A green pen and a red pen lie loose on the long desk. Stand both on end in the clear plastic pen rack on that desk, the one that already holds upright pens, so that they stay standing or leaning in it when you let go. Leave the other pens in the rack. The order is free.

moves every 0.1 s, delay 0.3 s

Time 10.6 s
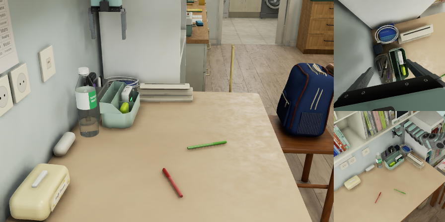C523 R441574605500600500600500492110e494492596

hold
R505501496500501500500
R513502488500502500494e514509495
R523505477498505500500e525512495
R528507467497511500500e529515497
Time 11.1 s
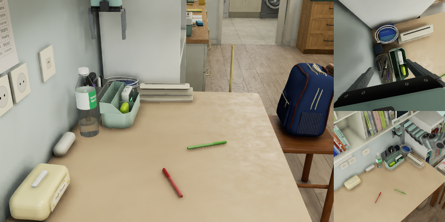C523 R441574605500600500600500492110e494492596

R531510462496519499490e532516502
R530512455493528499500
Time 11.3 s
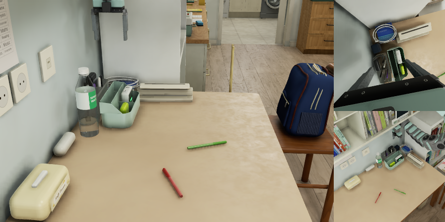C523 R444574602500600499599500490104e497495595

R529515453491534497489
R527516454490537495500
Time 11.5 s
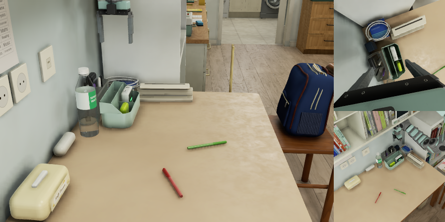C523 R451576595500600497598500480100e504498595

R524515454489539494490
R523516455489539493500
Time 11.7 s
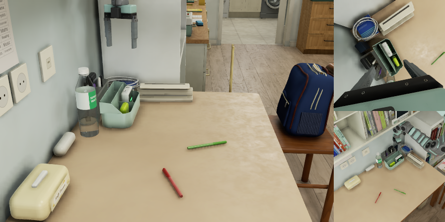C523 R457579585499600493591498459090e510501596

R522516454490539492490
R521516454490539491500
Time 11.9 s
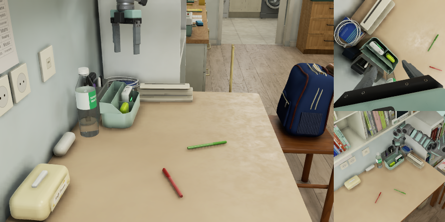C523 R462582575500599486576491436080e515505598

R519516453489538490490
R518516453489537488500
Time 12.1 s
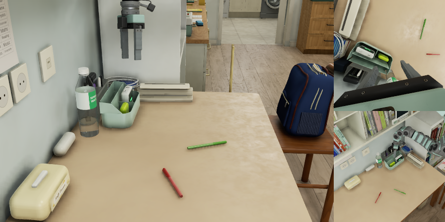C523 R467585566500598479555483418071e518508599

R517517454489537487491
R516517455490537486500
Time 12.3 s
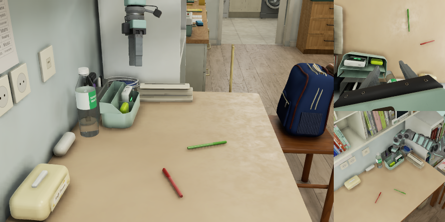C523 R472588556499596473529474408061e521511598

R516517454490537485493
R513515453490536484500
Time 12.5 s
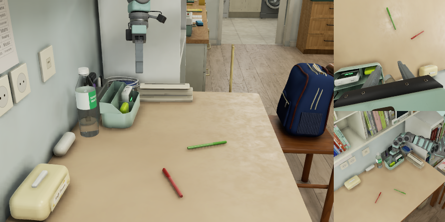C523 R475592546500594466501466406052e524515597

R514517455490535483500
R513517455490535482500
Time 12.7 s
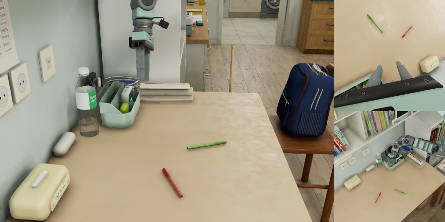C523 R479596537500592460472461412044e526520594

R514517455490534480500
R511517455490533480500
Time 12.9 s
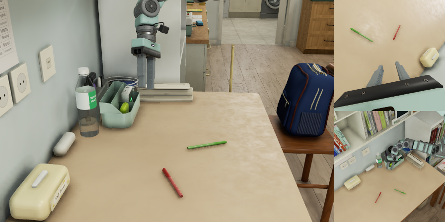C523 R482599527500589454446461425041e528524591

R512518454490532479497
R514520451490531478500
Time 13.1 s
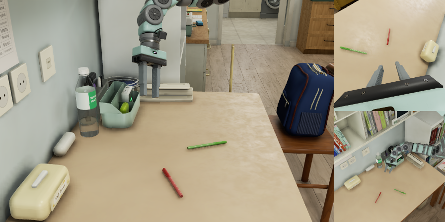C523 R485603517500585448424466444041e530528587

R514521449492526481500
R513521448494519486500
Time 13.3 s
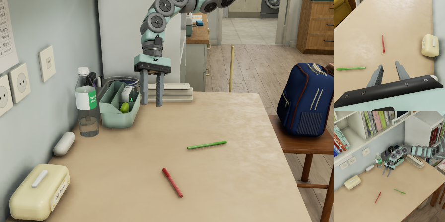C523 R488606508500581442409475466041e532532582

R513520454497511492500
R511517463499505497500
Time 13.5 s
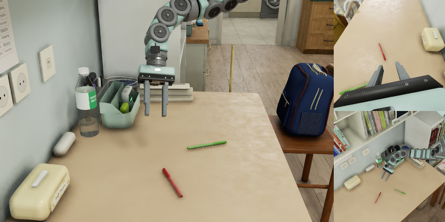C523 R491611497500577436401489488041e534536576

R508511475
R504507486500501500500
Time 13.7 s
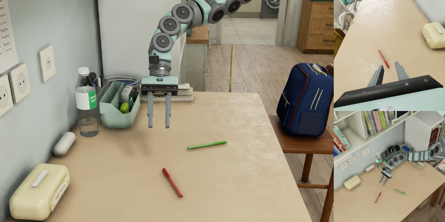C523 R494615486499575433400499500038e535539568

R502505496
R501501498
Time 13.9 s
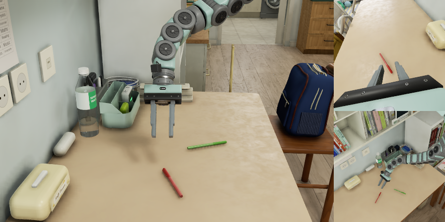C523 R496618479499574433400501502038e536540560

hold
hold
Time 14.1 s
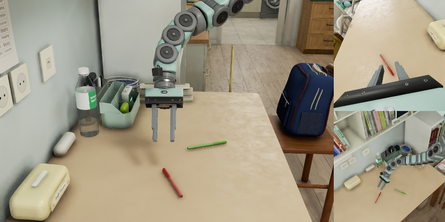C523 R496620477499574433400501503038e537540557

hold
R500502500
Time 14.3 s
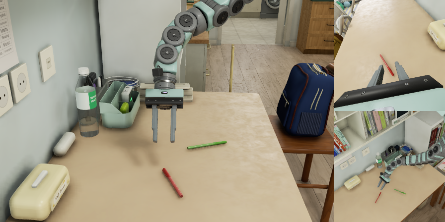C523 R497620477499574433400501503038e537540557

R500508500e501508500
R500516500e501517501
R501524500e501524500
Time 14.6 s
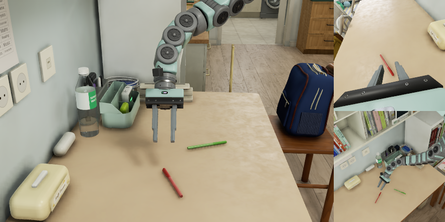C523 R497620477499574433400500503038e537540557

R500527500e500525498
R500528500e500525498
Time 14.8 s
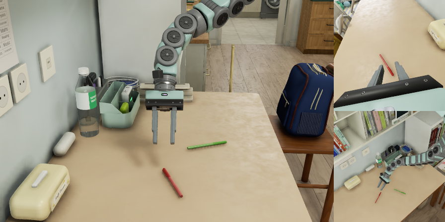C523 R497622477499574433400500503038e537541557

R499526501e500524499
R499520501e501523502
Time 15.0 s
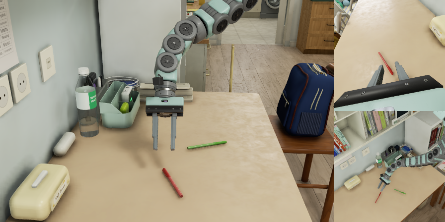C523 R497628477499574433400500503038e537546557

R500512500e502518503
R500505500
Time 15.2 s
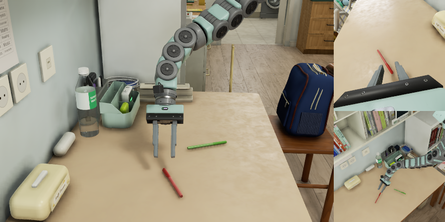C523 R497634477499574433400500503038e537551556

hold
hold
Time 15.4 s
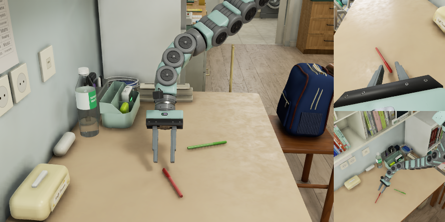C523 R497638477499574433400501503038e537556556

hold
hold
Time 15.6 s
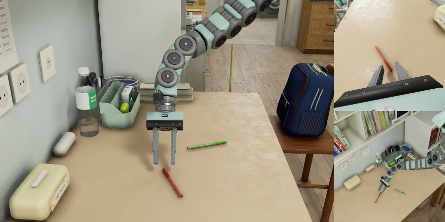C523 R496638477499574433400500503038e536558557

R501501500500500500496
R501502500
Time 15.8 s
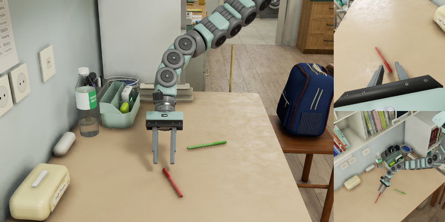C523 R496638477499574433400500503038e536558557

R501504499
R500505499500500501500
R500505499
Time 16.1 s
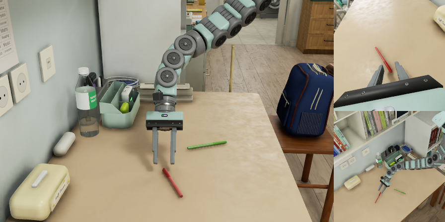C523 R496638477499574433400500503038e536558557

R501506500
R500505499
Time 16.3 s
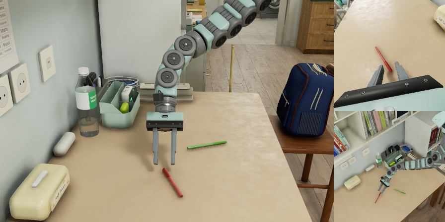C523 R497639477499574433400500503036e536558556

R500504498
R499504498
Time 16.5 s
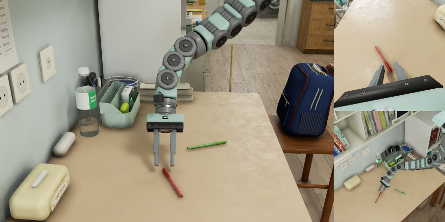C523 R497640477498574433400500502034e537558556

R499504498
R500504498
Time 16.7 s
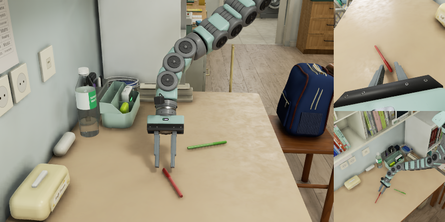C523 R497641477498574433400500503034e537559555

R500504498
R500504499
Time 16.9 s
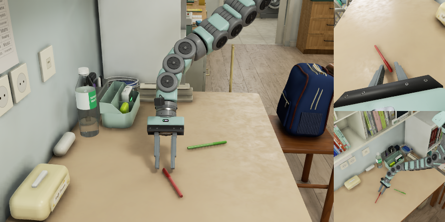C523 R497642476498574433400500503034e537559554

R500504500
R501504500
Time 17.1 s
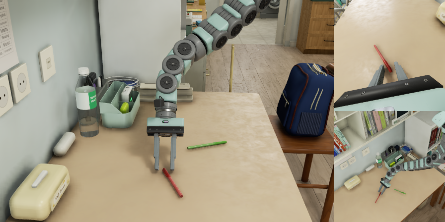C523 R497643476498574433400500503034e536559553

R500500500
hold
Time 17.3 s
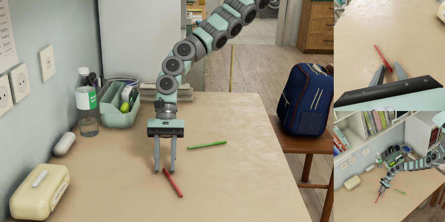C523 R497644475498574433400500503034e536558552

hold
hold
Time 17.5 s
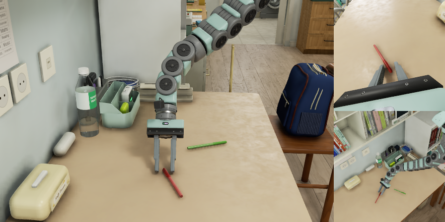C523 R497644475498574433400500503034e536558552

hold
hold
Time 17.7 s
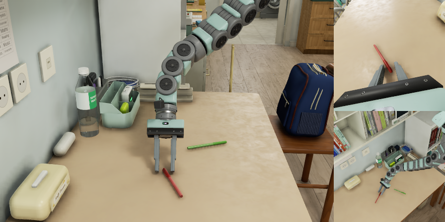C523 R497644475498574433400500503034e536558552

R500500501500500500466
hold
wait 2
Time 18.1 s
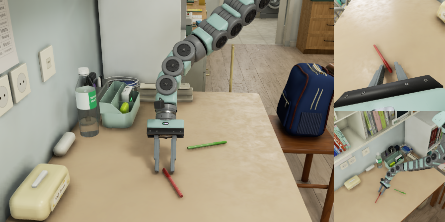C523 R497644475498574433400500503034e536558552

hold
hold
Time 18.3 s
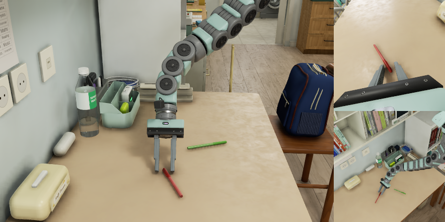C523 R497644476498574433400500503034e536558552

hold
hold
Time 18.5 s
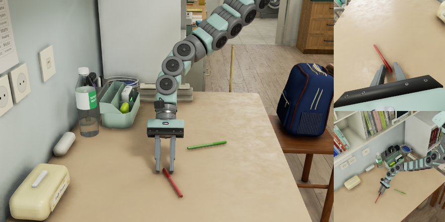C523 R497644476498574433400500503024e536558552

hold
hold
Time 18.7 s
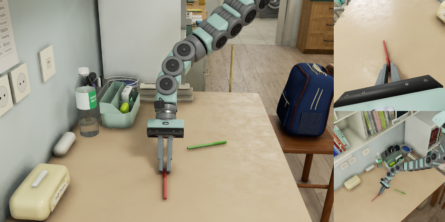C523 R497644476498574433400500503010e536558552

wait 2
R499489502
R497476505501500501500
R495464513502498502500
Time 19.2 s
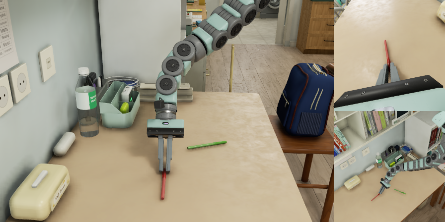C523 R497644476498574433400500503009e536558552

R492456521504495503500
R488454531508489507500
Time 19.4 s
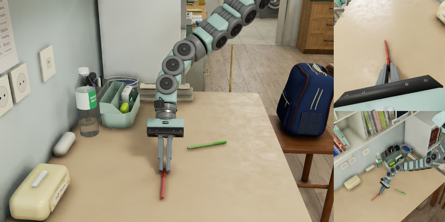C523 R497642476498574433400500503009e536558554

R484455539513484511500
R481457544517481514500
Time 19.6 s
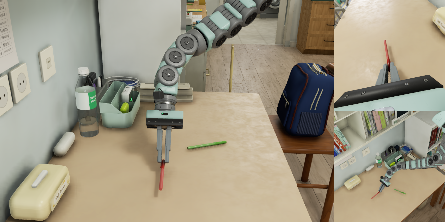C523 R495635478497576435400497502009e537557559

R479461549519478516500
R477465552521477517500e487471514
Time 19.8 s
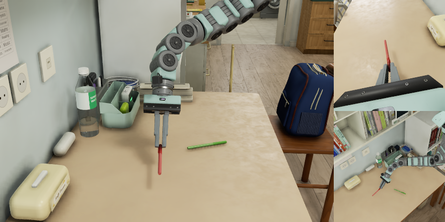C523 R493625485497579439400492495009e534551567

R475467554521477517500e490479512
R472468555521477518500e493482513
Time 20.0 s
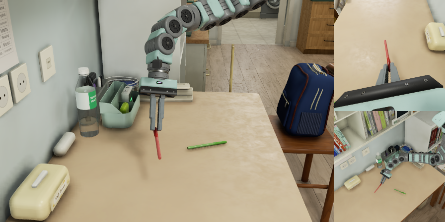C523 R489616494495585448403483481009e530543572

R471471558522478518500e496484515
R471472558522478518500e499488516
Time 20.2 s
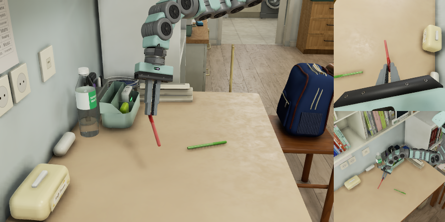C523 R485608505492591460411475462009e528537576

R470474558522478518500e503491519
R468476559521478518500e506495523
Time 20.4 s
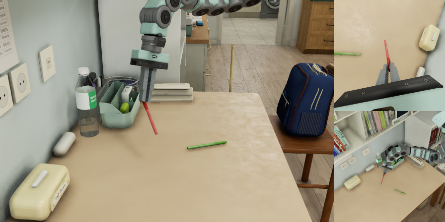C523 R480601516485595472423471444009e526533579

R467478559521478518500e509499526
R467480558521478517500e512504527
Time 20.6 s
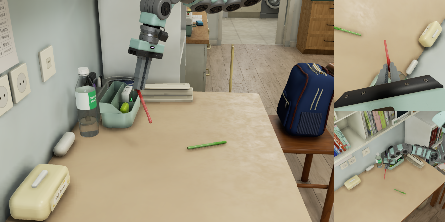C523 R474596528475595484437471428009e526530583

R466481556519479517500e513506529
R464483554516483514500e511506528
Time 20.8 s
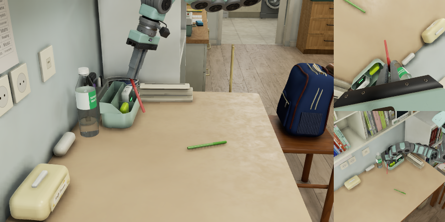C523 R467590540465593493453476415009e527529587

R465485551512488511500e507505525
R469489540507493507500
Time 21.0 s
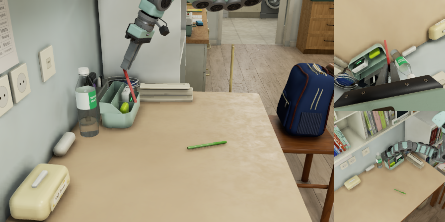C523 R460586552454589500471485406009e530530593

R475494529503497504500
R484497517501499502500
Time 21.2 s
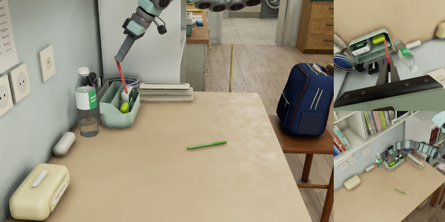C523 R453582564445583504485494401009e532531599

R492498507e499503501
hold
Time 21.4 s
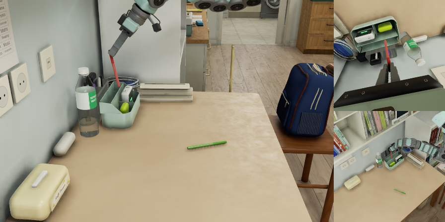C523 R446580573440580505491499400009e532531603

hold
R500501500
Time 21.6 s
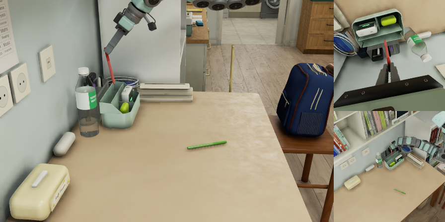C523 R442579577439579505492500400009e531530605

hold
hold
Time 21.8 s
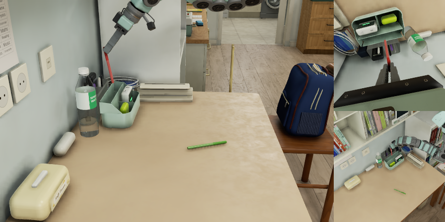C523 R442579577439579505492500400009e531531605

R493498500500500503500
R486497501500500506500
R482497503500500511500
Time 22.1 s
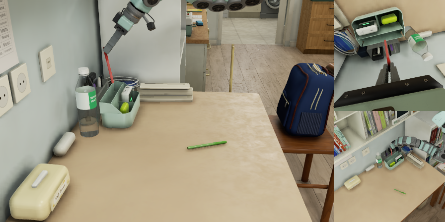C523 R442579577439579505492500400009e531531605

R483499504500500515500
R487507503500500516500
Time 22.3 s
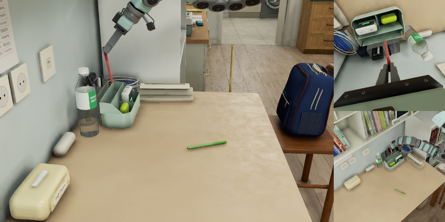C523 R441579577438578505492500400009e531531605

R492514502500500516500
R498523501500499512500
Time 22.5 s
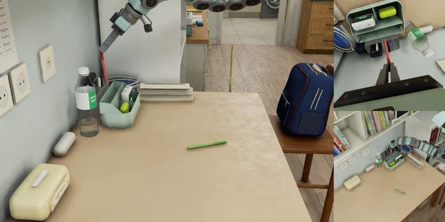C523 R437578578433574505492499400009e532533605

R502529500500499507500
R502533500
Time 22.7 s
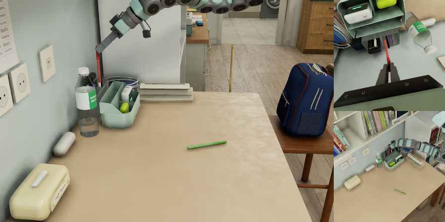C523 R434580579425566506492499400009e535536605

R501533499
R500531499
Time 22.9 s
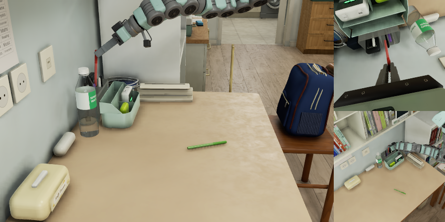C523 R433584579419559505492498400009e539542605

R501531500
R500528500
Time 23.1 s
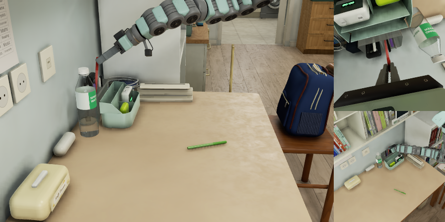C523 R433591579418557505492498400009e541547604

R500525500
R500520499
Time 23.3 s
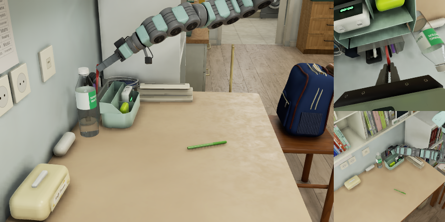C523 R433598579418557505492498400009e542551602

R501518500
R501514501
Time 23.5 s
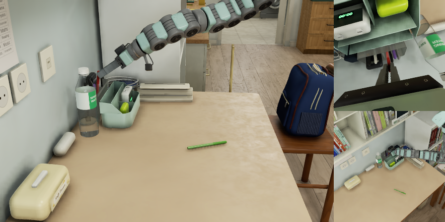C523 R433604579418557505492498400009e543554600

R501508500
R501504500
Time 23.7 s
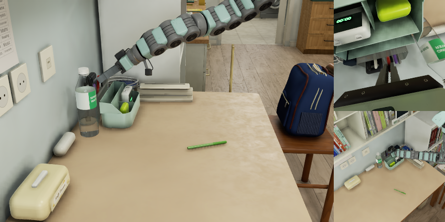C523 R433609579418556505493498400009e543556598

hold
R500501500
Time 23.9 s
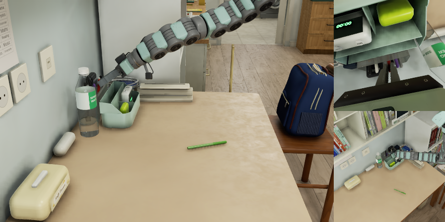C523 R433612579418557505492498400009e543558597

hold
hold
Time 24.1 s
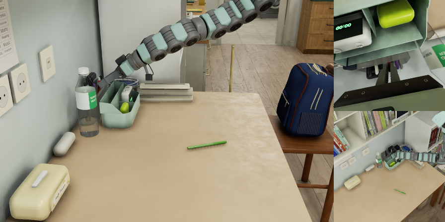C523 R433613579418557505492498400009e543558597

R500500500500500500511
hold
hold
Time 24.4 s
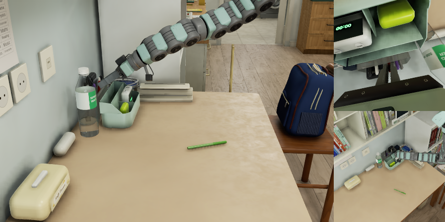C523 R433613579418557505493498400009e543558597

hold
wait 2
R503497500
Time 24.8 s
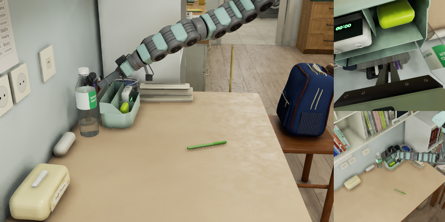C523 R433613579418557505493498400011e543558597

R507493500
R514486500
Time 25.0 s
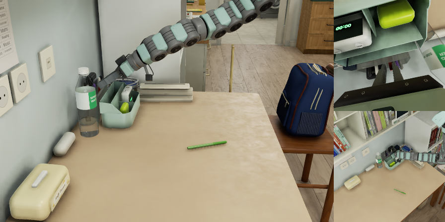C523 R433613579418557505493498400020e543558597

R521478498
R527474498500500500504
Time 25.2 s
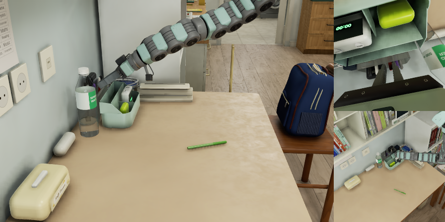C523 R434612579418557505492498400020e544558597

R529472498
R526475497500500500508
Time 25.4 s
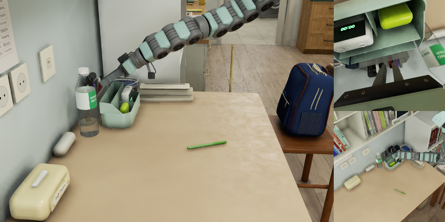C523 R437610579418557505493498400020e546557600

R519481498
R512489499
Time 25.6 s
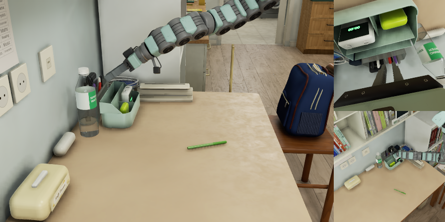C523 R442604578418557505492498400020e550555604

R505495500
hold
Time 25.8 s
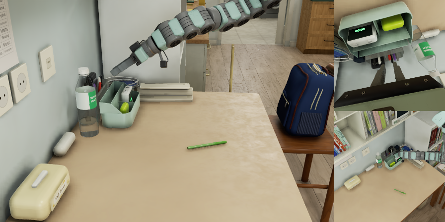C523 R448599578418557505493498400028e553553607

hold
hold
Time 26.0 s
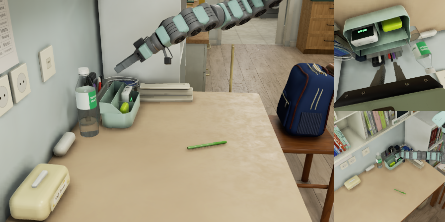C523 R451596578418557505492498400028e555552608

hold
hold
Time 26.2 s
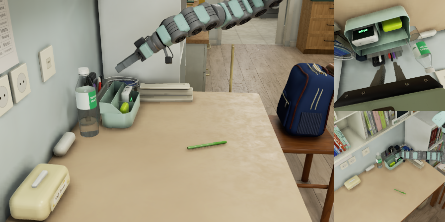C523 R452596578418557505492498400028e555552608

R511500496499501501500e507500502
R524501492496502501500e517504502
R538505486490505500500
R546508483482510500503
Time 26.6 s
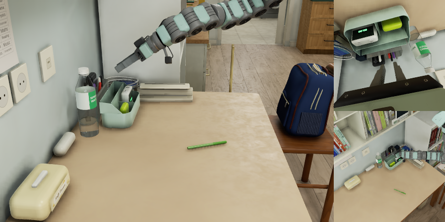C523 R451596577418557505492498400028e555552608

R550509479473515500500
R549509478466518500504
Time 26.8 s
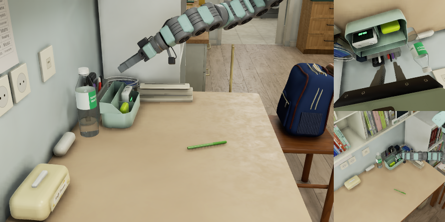C523 R456596575417556505491496400028e559552609

R546509478464520499500
R542510480464520498506e554514471
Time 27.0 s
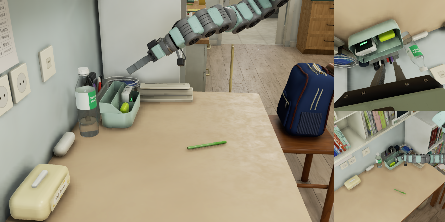C523 R466597572418557503485484403028e568556607

R538511481466519498500e547507477
R536510482468518498500e547502473
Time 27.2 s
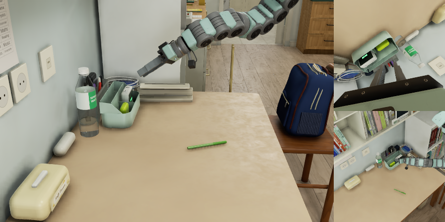C523 R476599567418557500473461412028e580562601

R536509479468518498500e547498472
R540512479466519497500e545494480
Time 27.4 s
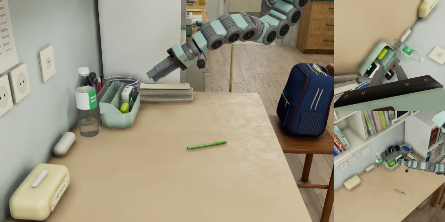C523 R486601562419558497460440431034e592565594

R539513480466519496503e540492486
R535512481467518496500e539487478
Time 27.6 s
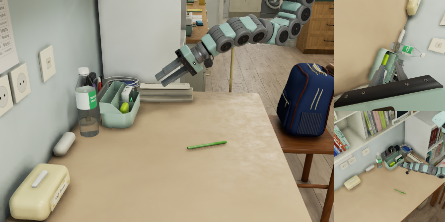C523 R493603558419558495451427453034e602566589

R533513482469517495500
R535515480468518494500
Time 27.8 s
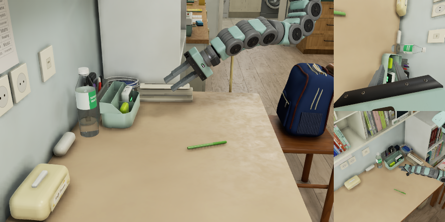C523 R502605554419558492444420480034e612565584

R537517479465520493500
R538518478464521493500
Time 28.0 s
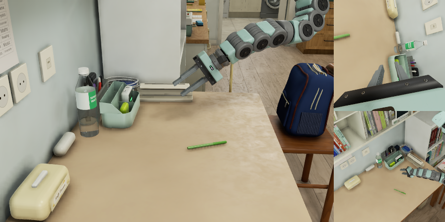C523 R509608550419558489441420507037e620562579

R537519479464521492500
R538522478464520491500
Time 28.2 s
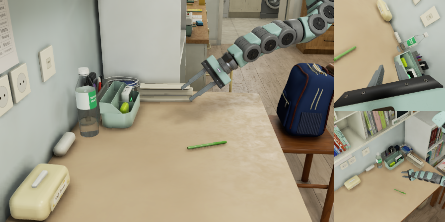C523 R517611546420559486440427533037e628556571

R537525476465520491500
R537532474470517492500
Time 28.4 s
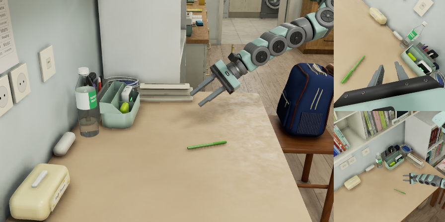C523 R525615541421559483445443560037e634550564

R534536472478512493500
R524535477487506496500
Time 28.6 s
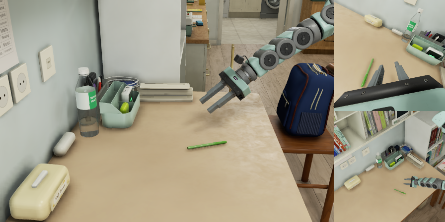C523 R533619536422559479453465581037e638549562

R512529482495502498500
R504519491499500499500
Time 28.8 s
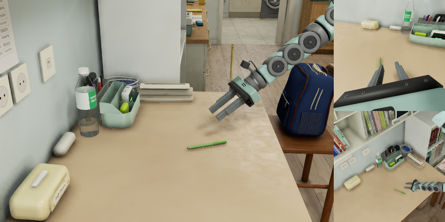C523 R541625531422558477464488592037e642551561

R500510495
hold
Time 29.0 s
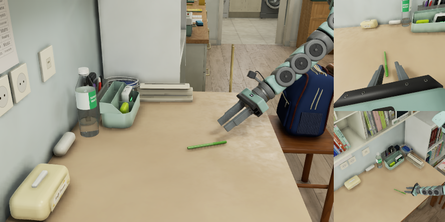C523 R546633525422558475469499595037e643555559

hold
R500500499
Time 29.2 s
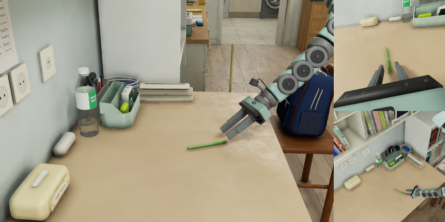C523 R548638523423558475470500595037e642557558

hold
hold
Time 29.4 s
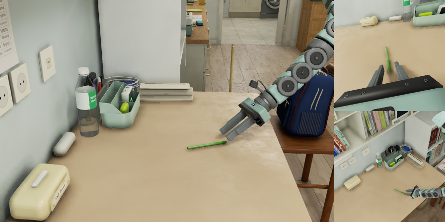C523 R547639523423558475469500595037e642558558

hold
R498504499500500500491
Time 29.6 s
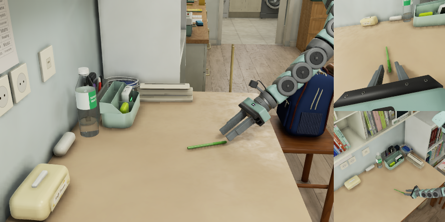C523 R547639523423558475469500595037e642558558

R496508498501500500486
R495509498
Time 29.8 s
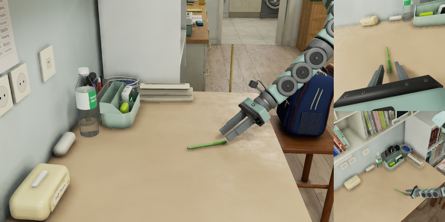C523 R547639523423558475469500595037e641558558

R497508498500500499500
R498506499
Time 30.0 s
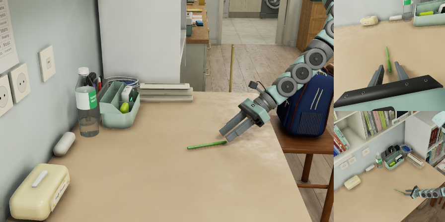C523 R547640522423558475469500595037e641559558

R498504500
hold
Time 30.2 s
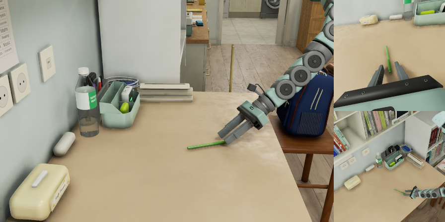C523 R546642522423558475469499595034e640560557

R500501500
R501500500500500500477
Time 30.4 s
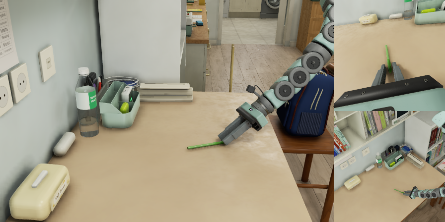C523 R545643521423559475469500595023e639561557

R500500500
hold
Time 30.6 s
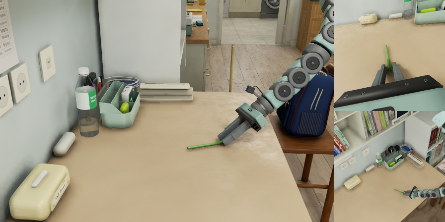C523 R545643522423559475469500595023e638561557

hold
hold
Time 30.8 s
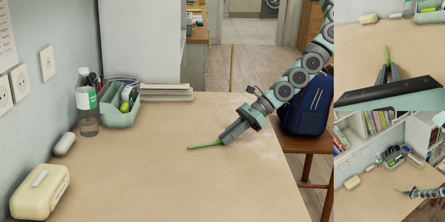C523 R545643522423559475469500595010e638561557

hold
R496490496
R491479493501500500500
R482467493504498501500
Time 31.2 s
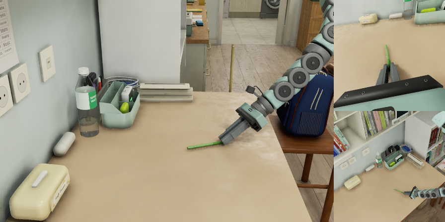C523 R545643521423559475469500595009e638561557

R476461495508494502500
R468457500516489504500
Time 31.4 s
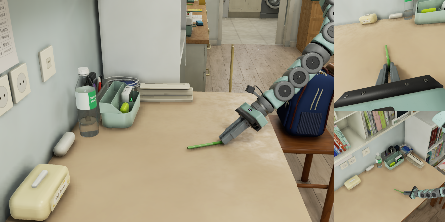C523 R545642521423559475469500595009e638560556

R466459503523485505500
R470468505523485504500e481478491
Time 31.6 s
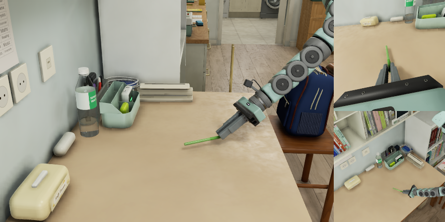C523 R541635519424560476468497595010e637555552

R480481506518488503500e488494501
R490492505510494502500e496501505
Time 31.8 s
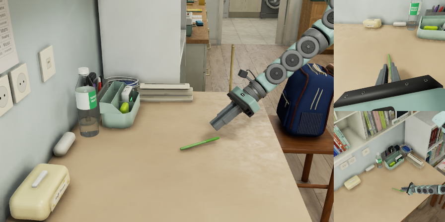C523 R535626519424561476461487591008e634549549

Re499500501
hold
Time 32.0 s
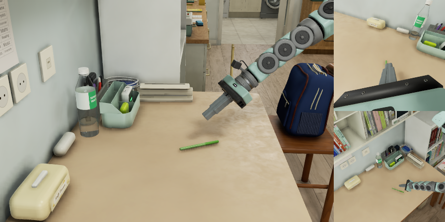C523 R528619520425562478451470582000e630543547

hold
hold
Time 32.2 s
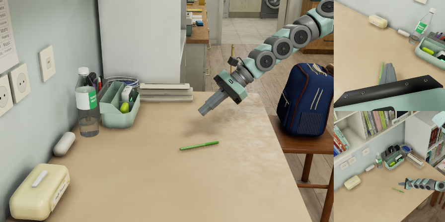C523 R526617521425563480448463577000e628544548

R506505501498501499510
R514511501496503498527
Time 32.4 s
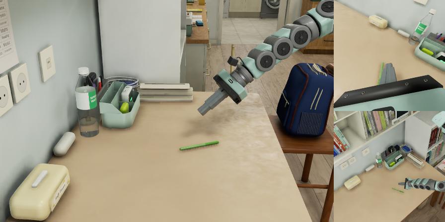C523 R526617521425563480448462576000e628544548

R522519503490506496500
R525525503484510493538
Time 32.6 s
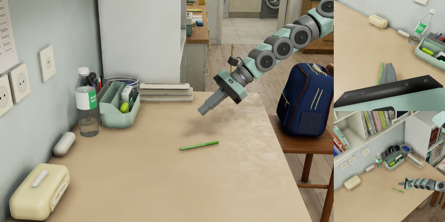C523 R526617521425563480448462577000e628544548

R526532504482512491500
R523534501482512491500
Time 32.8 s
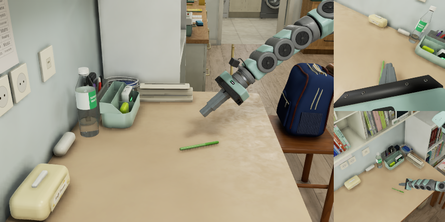C523 R528619522426564480449465579000e630544548

R515530501486509493500
R506524500492505495500
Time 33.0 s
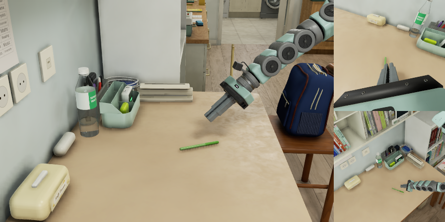C523 R533624523427564477453477585009e633547551

R501516498e496508497
R500508499e497503495
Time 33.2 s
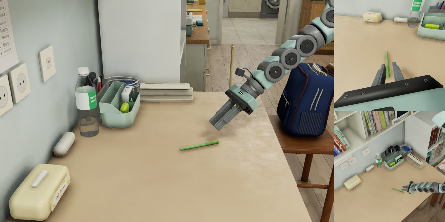C523 R539631523429566475460492591027e635552554

R500502500e499500498
R499500500500500500500
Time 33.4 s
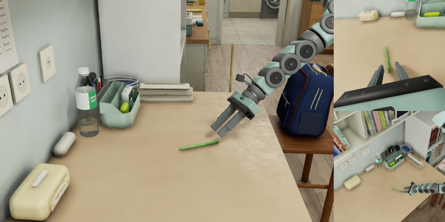C523 R540637523430566474464499593038e635556556

hold
R500500500
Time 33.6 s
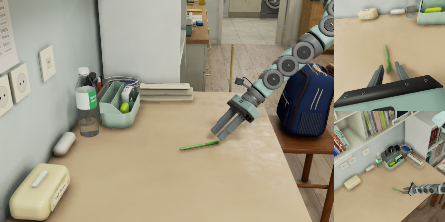C523 R540639522430567474464500593038e634556555

hold
R499502499500500500491
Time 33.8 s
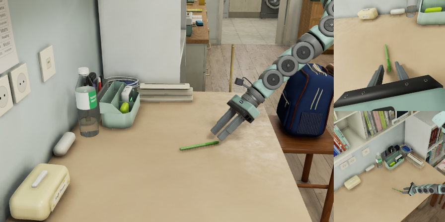C523 R540639522431567474464500593038e634557555

R497507498
R496509498500501500485
R497509498
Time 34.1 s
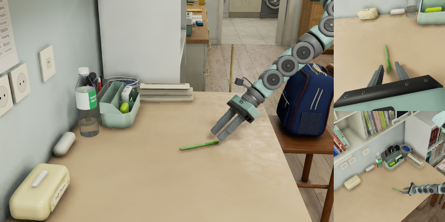C523 R540639522431567474465500593038e634557555

R499507498
R499505499
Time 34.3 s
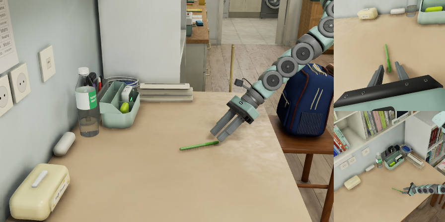C523 R539640522430567474465500594038e633558554

R498503499
hold
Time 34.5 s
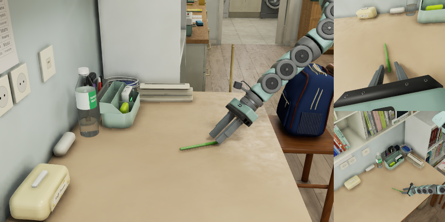C523 R539642522430567474465500594030e632559554

R499500500
R499500500500500500477
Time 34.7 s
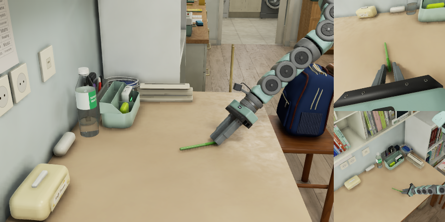C523 R539643521430567474465500594023e632560553

hold
hold
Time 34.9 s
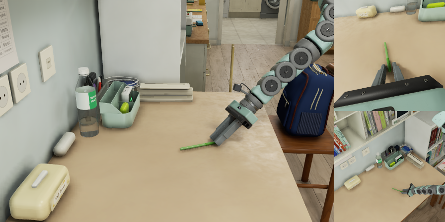C523 R539644521430567474465500594023e632560553

hold
hold
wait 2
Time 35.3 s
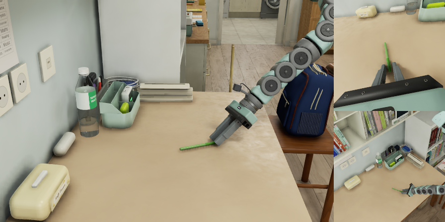C523 R538644521430567474465500594023e631560553

hold
hold
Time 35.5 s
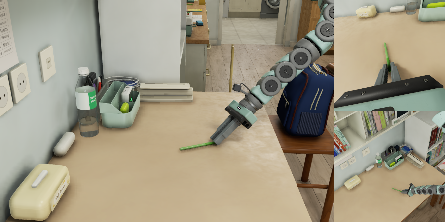C523 R538644521430567474465500594010e631560553

hold
R498488500
R496475501501499500500
R488463504505496501500
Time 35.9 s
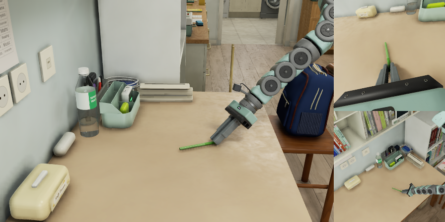C523 R538644521430567474465500594009e631560553

R481456508510492503500
R472454512518485505500e487473497
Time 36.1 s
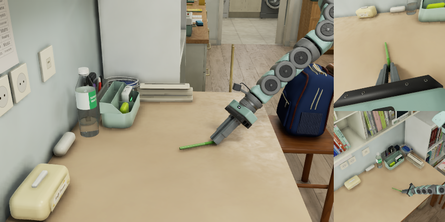C523 R538642521430567474465500594009e632559553

R468457514526479507500e484486506
R464461516531476508500e481505517
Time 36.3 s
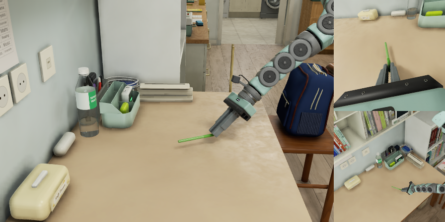C523 R536634522431568474463497593009e632553552

R463465516532475507500e475519524
R463469517532475506500e468520517
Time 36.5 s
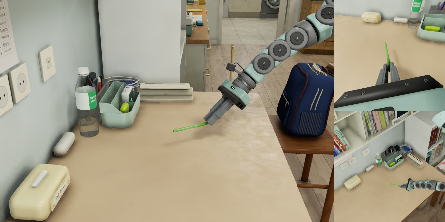C523 R531624524432569475454485587009e629547551

R462471516531475506500e464512503
R462473516531474505500e461505493
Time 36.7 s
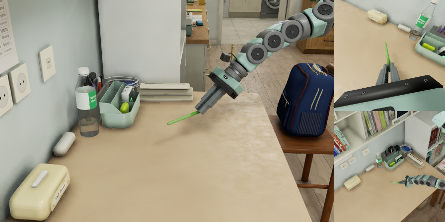C523 R523616528432570478440464572009e625548555

R460475517532472504500e458502489
R460477519532472503500e454502491
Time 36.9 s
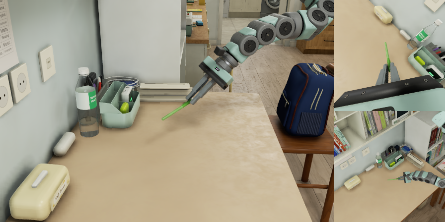C523 R515609531432571482431447549009e619552559

R458477519532472502500e447507503
R458478520532471501500e440511516
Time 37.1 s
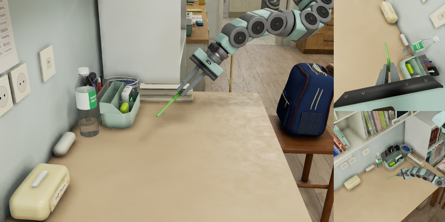C523 R507603535432572486427436522009e611553558

R457479521531471501500e436508523
R456481520531471500500
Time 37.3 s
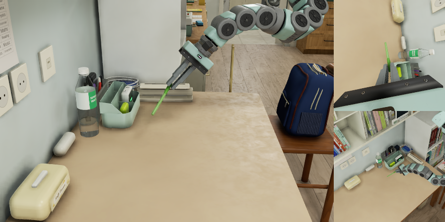C523 R498598539433574489427432491009e601554556

R455482521531470499500
R454482522530470498500
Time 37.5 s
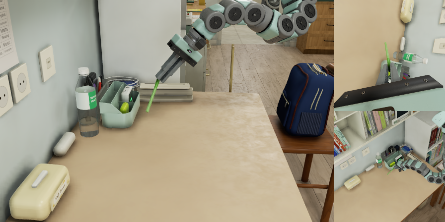C523 R489593543434575493433437460009e589556559

R453483522529471498500
R451485522526474498500
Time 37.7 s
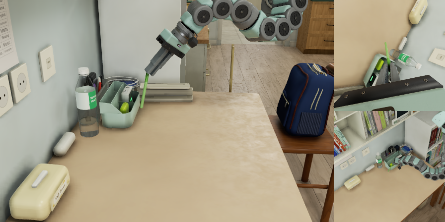C523 R480589547435576496444450434009e575557565

R449486522521479498500
R456490518513486498500
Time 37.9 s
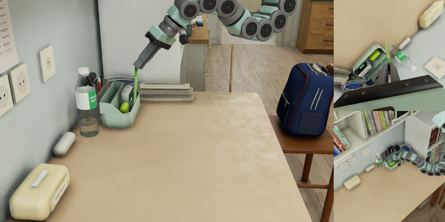C523 R470585552437577500461468414009e562555570

R465494512507493499500
R479497506503497500500
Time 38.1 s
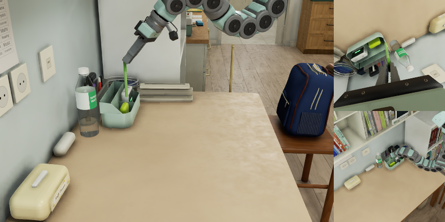C523 R460582557438578503479487403009e549551575

R489499502
hold
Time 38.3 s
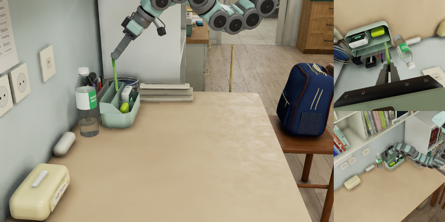C523 R449580561439579505490498401009e539547578

hold
hold
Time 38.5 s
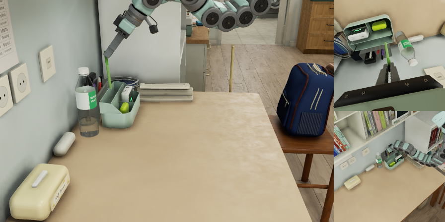C523 R444579563439579505492501400009e534545579

hold
R491499500500500502500
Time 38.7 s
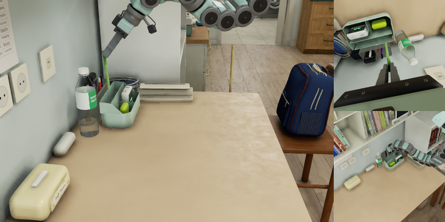C523 R443579563439579505492501400009e534545579

R481498501500500505500
R474501502500500510500
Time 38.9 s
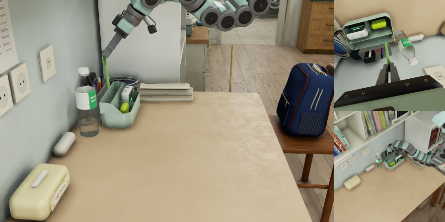C523 R443579563439579505492501400009e534545579

R474507502500499514500
R484518501501499513500
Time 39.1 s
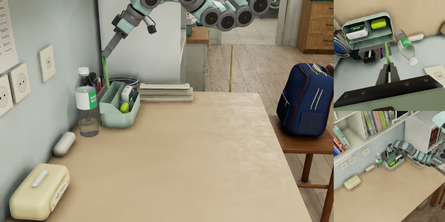C523 R442579563438578505492501400009e534545578

R496529500501500509500
R502534499500500505500
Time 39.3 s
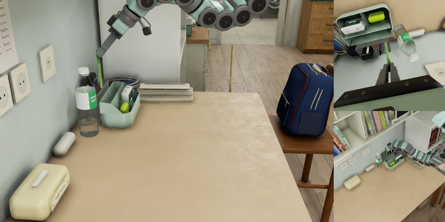C523 R436579564434575505492500400009e532545579

R502536500
R501536500
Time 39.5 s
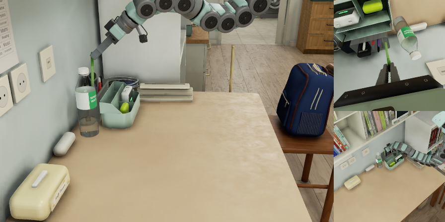C523 R432582564427568506493500400009e535549579

R502535499
R502533500
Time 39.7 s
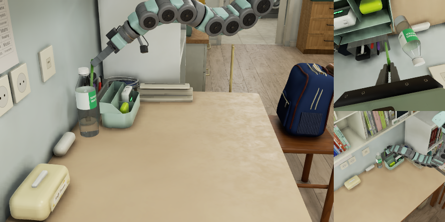C523 R432589564424565506493500400009e538553579

R502529501
R501524500
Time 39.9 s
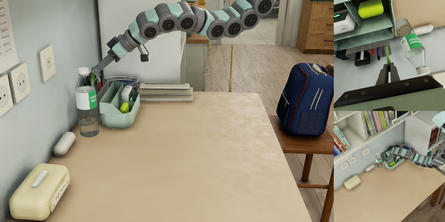C523 R432596564424565506493500400009e539556579

R501520500
R501514500
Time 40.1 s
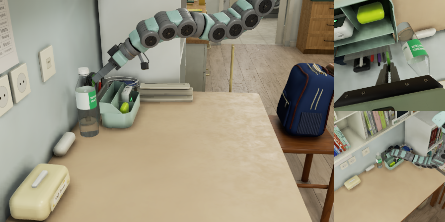C523 R432603564424565506493500400009e540559578

R501510500
R501505500
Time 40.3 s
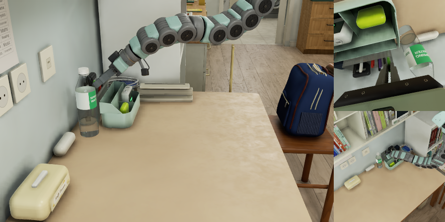C523 R432609564424565506493500400009e541560578

hold
hold
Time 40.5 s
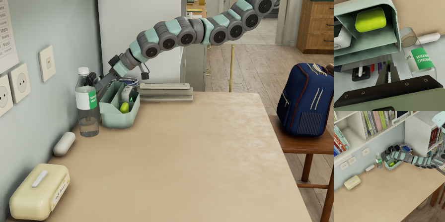C523 R432612564424565506493500400009e541561578

R500500500500500500511
hold
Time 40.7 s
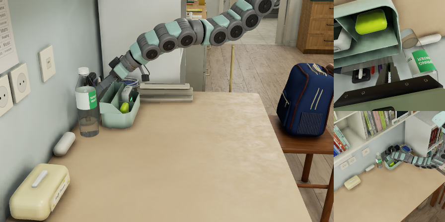C523 R432613564424565506493500400009e541561577

hold
hold
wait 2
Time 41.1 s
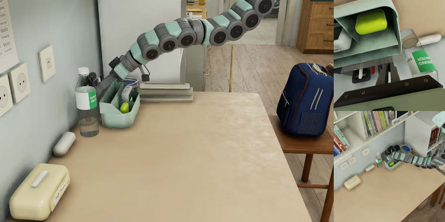C523 R432613564424565506493500400009e541561577

R502498500
R507493499
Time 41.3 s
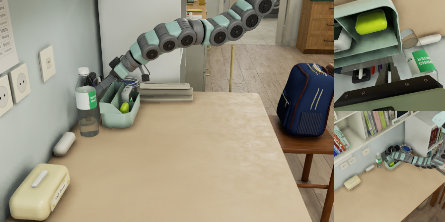C523 R432613564424565506493500400015e541561577

R515486499
R524478499
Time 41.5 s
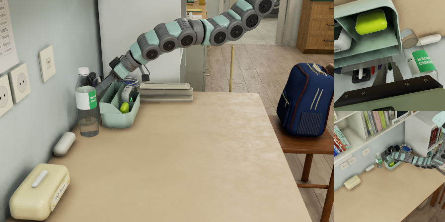C523 R432613564424565506493500400020e541561577

R530471498500500500520
R534466498
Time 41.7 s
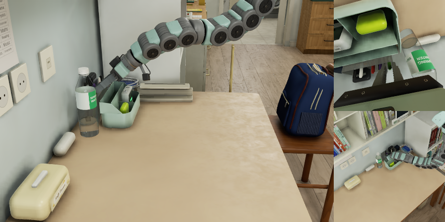C523 R434612563424565505493500400020e542561578

R534466498500500500540
R531468498
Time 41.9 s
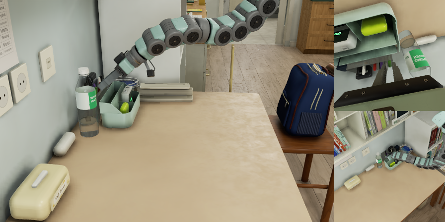C523 R439607563424565505493500400020e546562580

R525475498
R517483499
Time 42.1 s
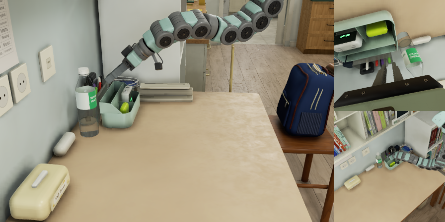C523 R446600563424565505493500400023e552561581

R509491499
R503497500
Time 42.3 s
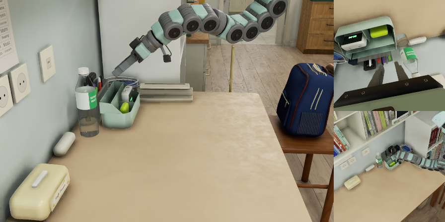C523 R453594562424565505493500400041e557560583

R500498500
hold
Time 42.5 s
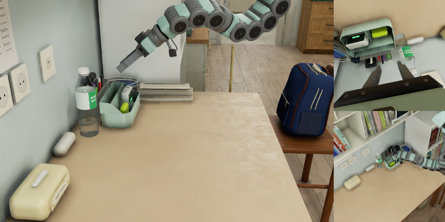C523 R457589562424565505493500400059e559559583

hold
hold
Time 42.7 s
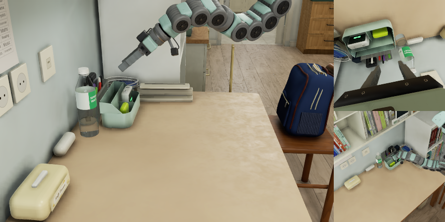C523 R458589562424565505493500400060e560559583

hold
hold
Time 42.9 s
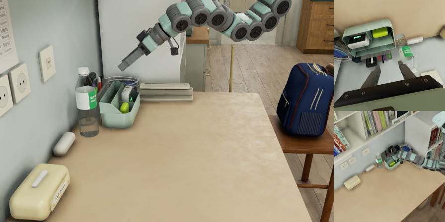C523 R458589562424565505493500400060e560559583

hold
hold
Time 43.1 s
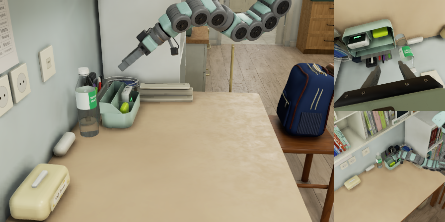C523 R458589562424565505493500400060e560559583

hold
hold
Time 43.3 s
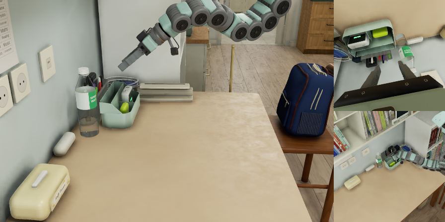C523 R458589562424565505493500400060e560559583

hold
hold
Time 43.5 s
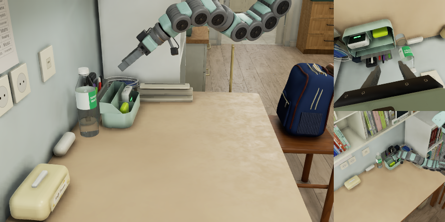C523 R458589562424565505493500400060e560559583

done
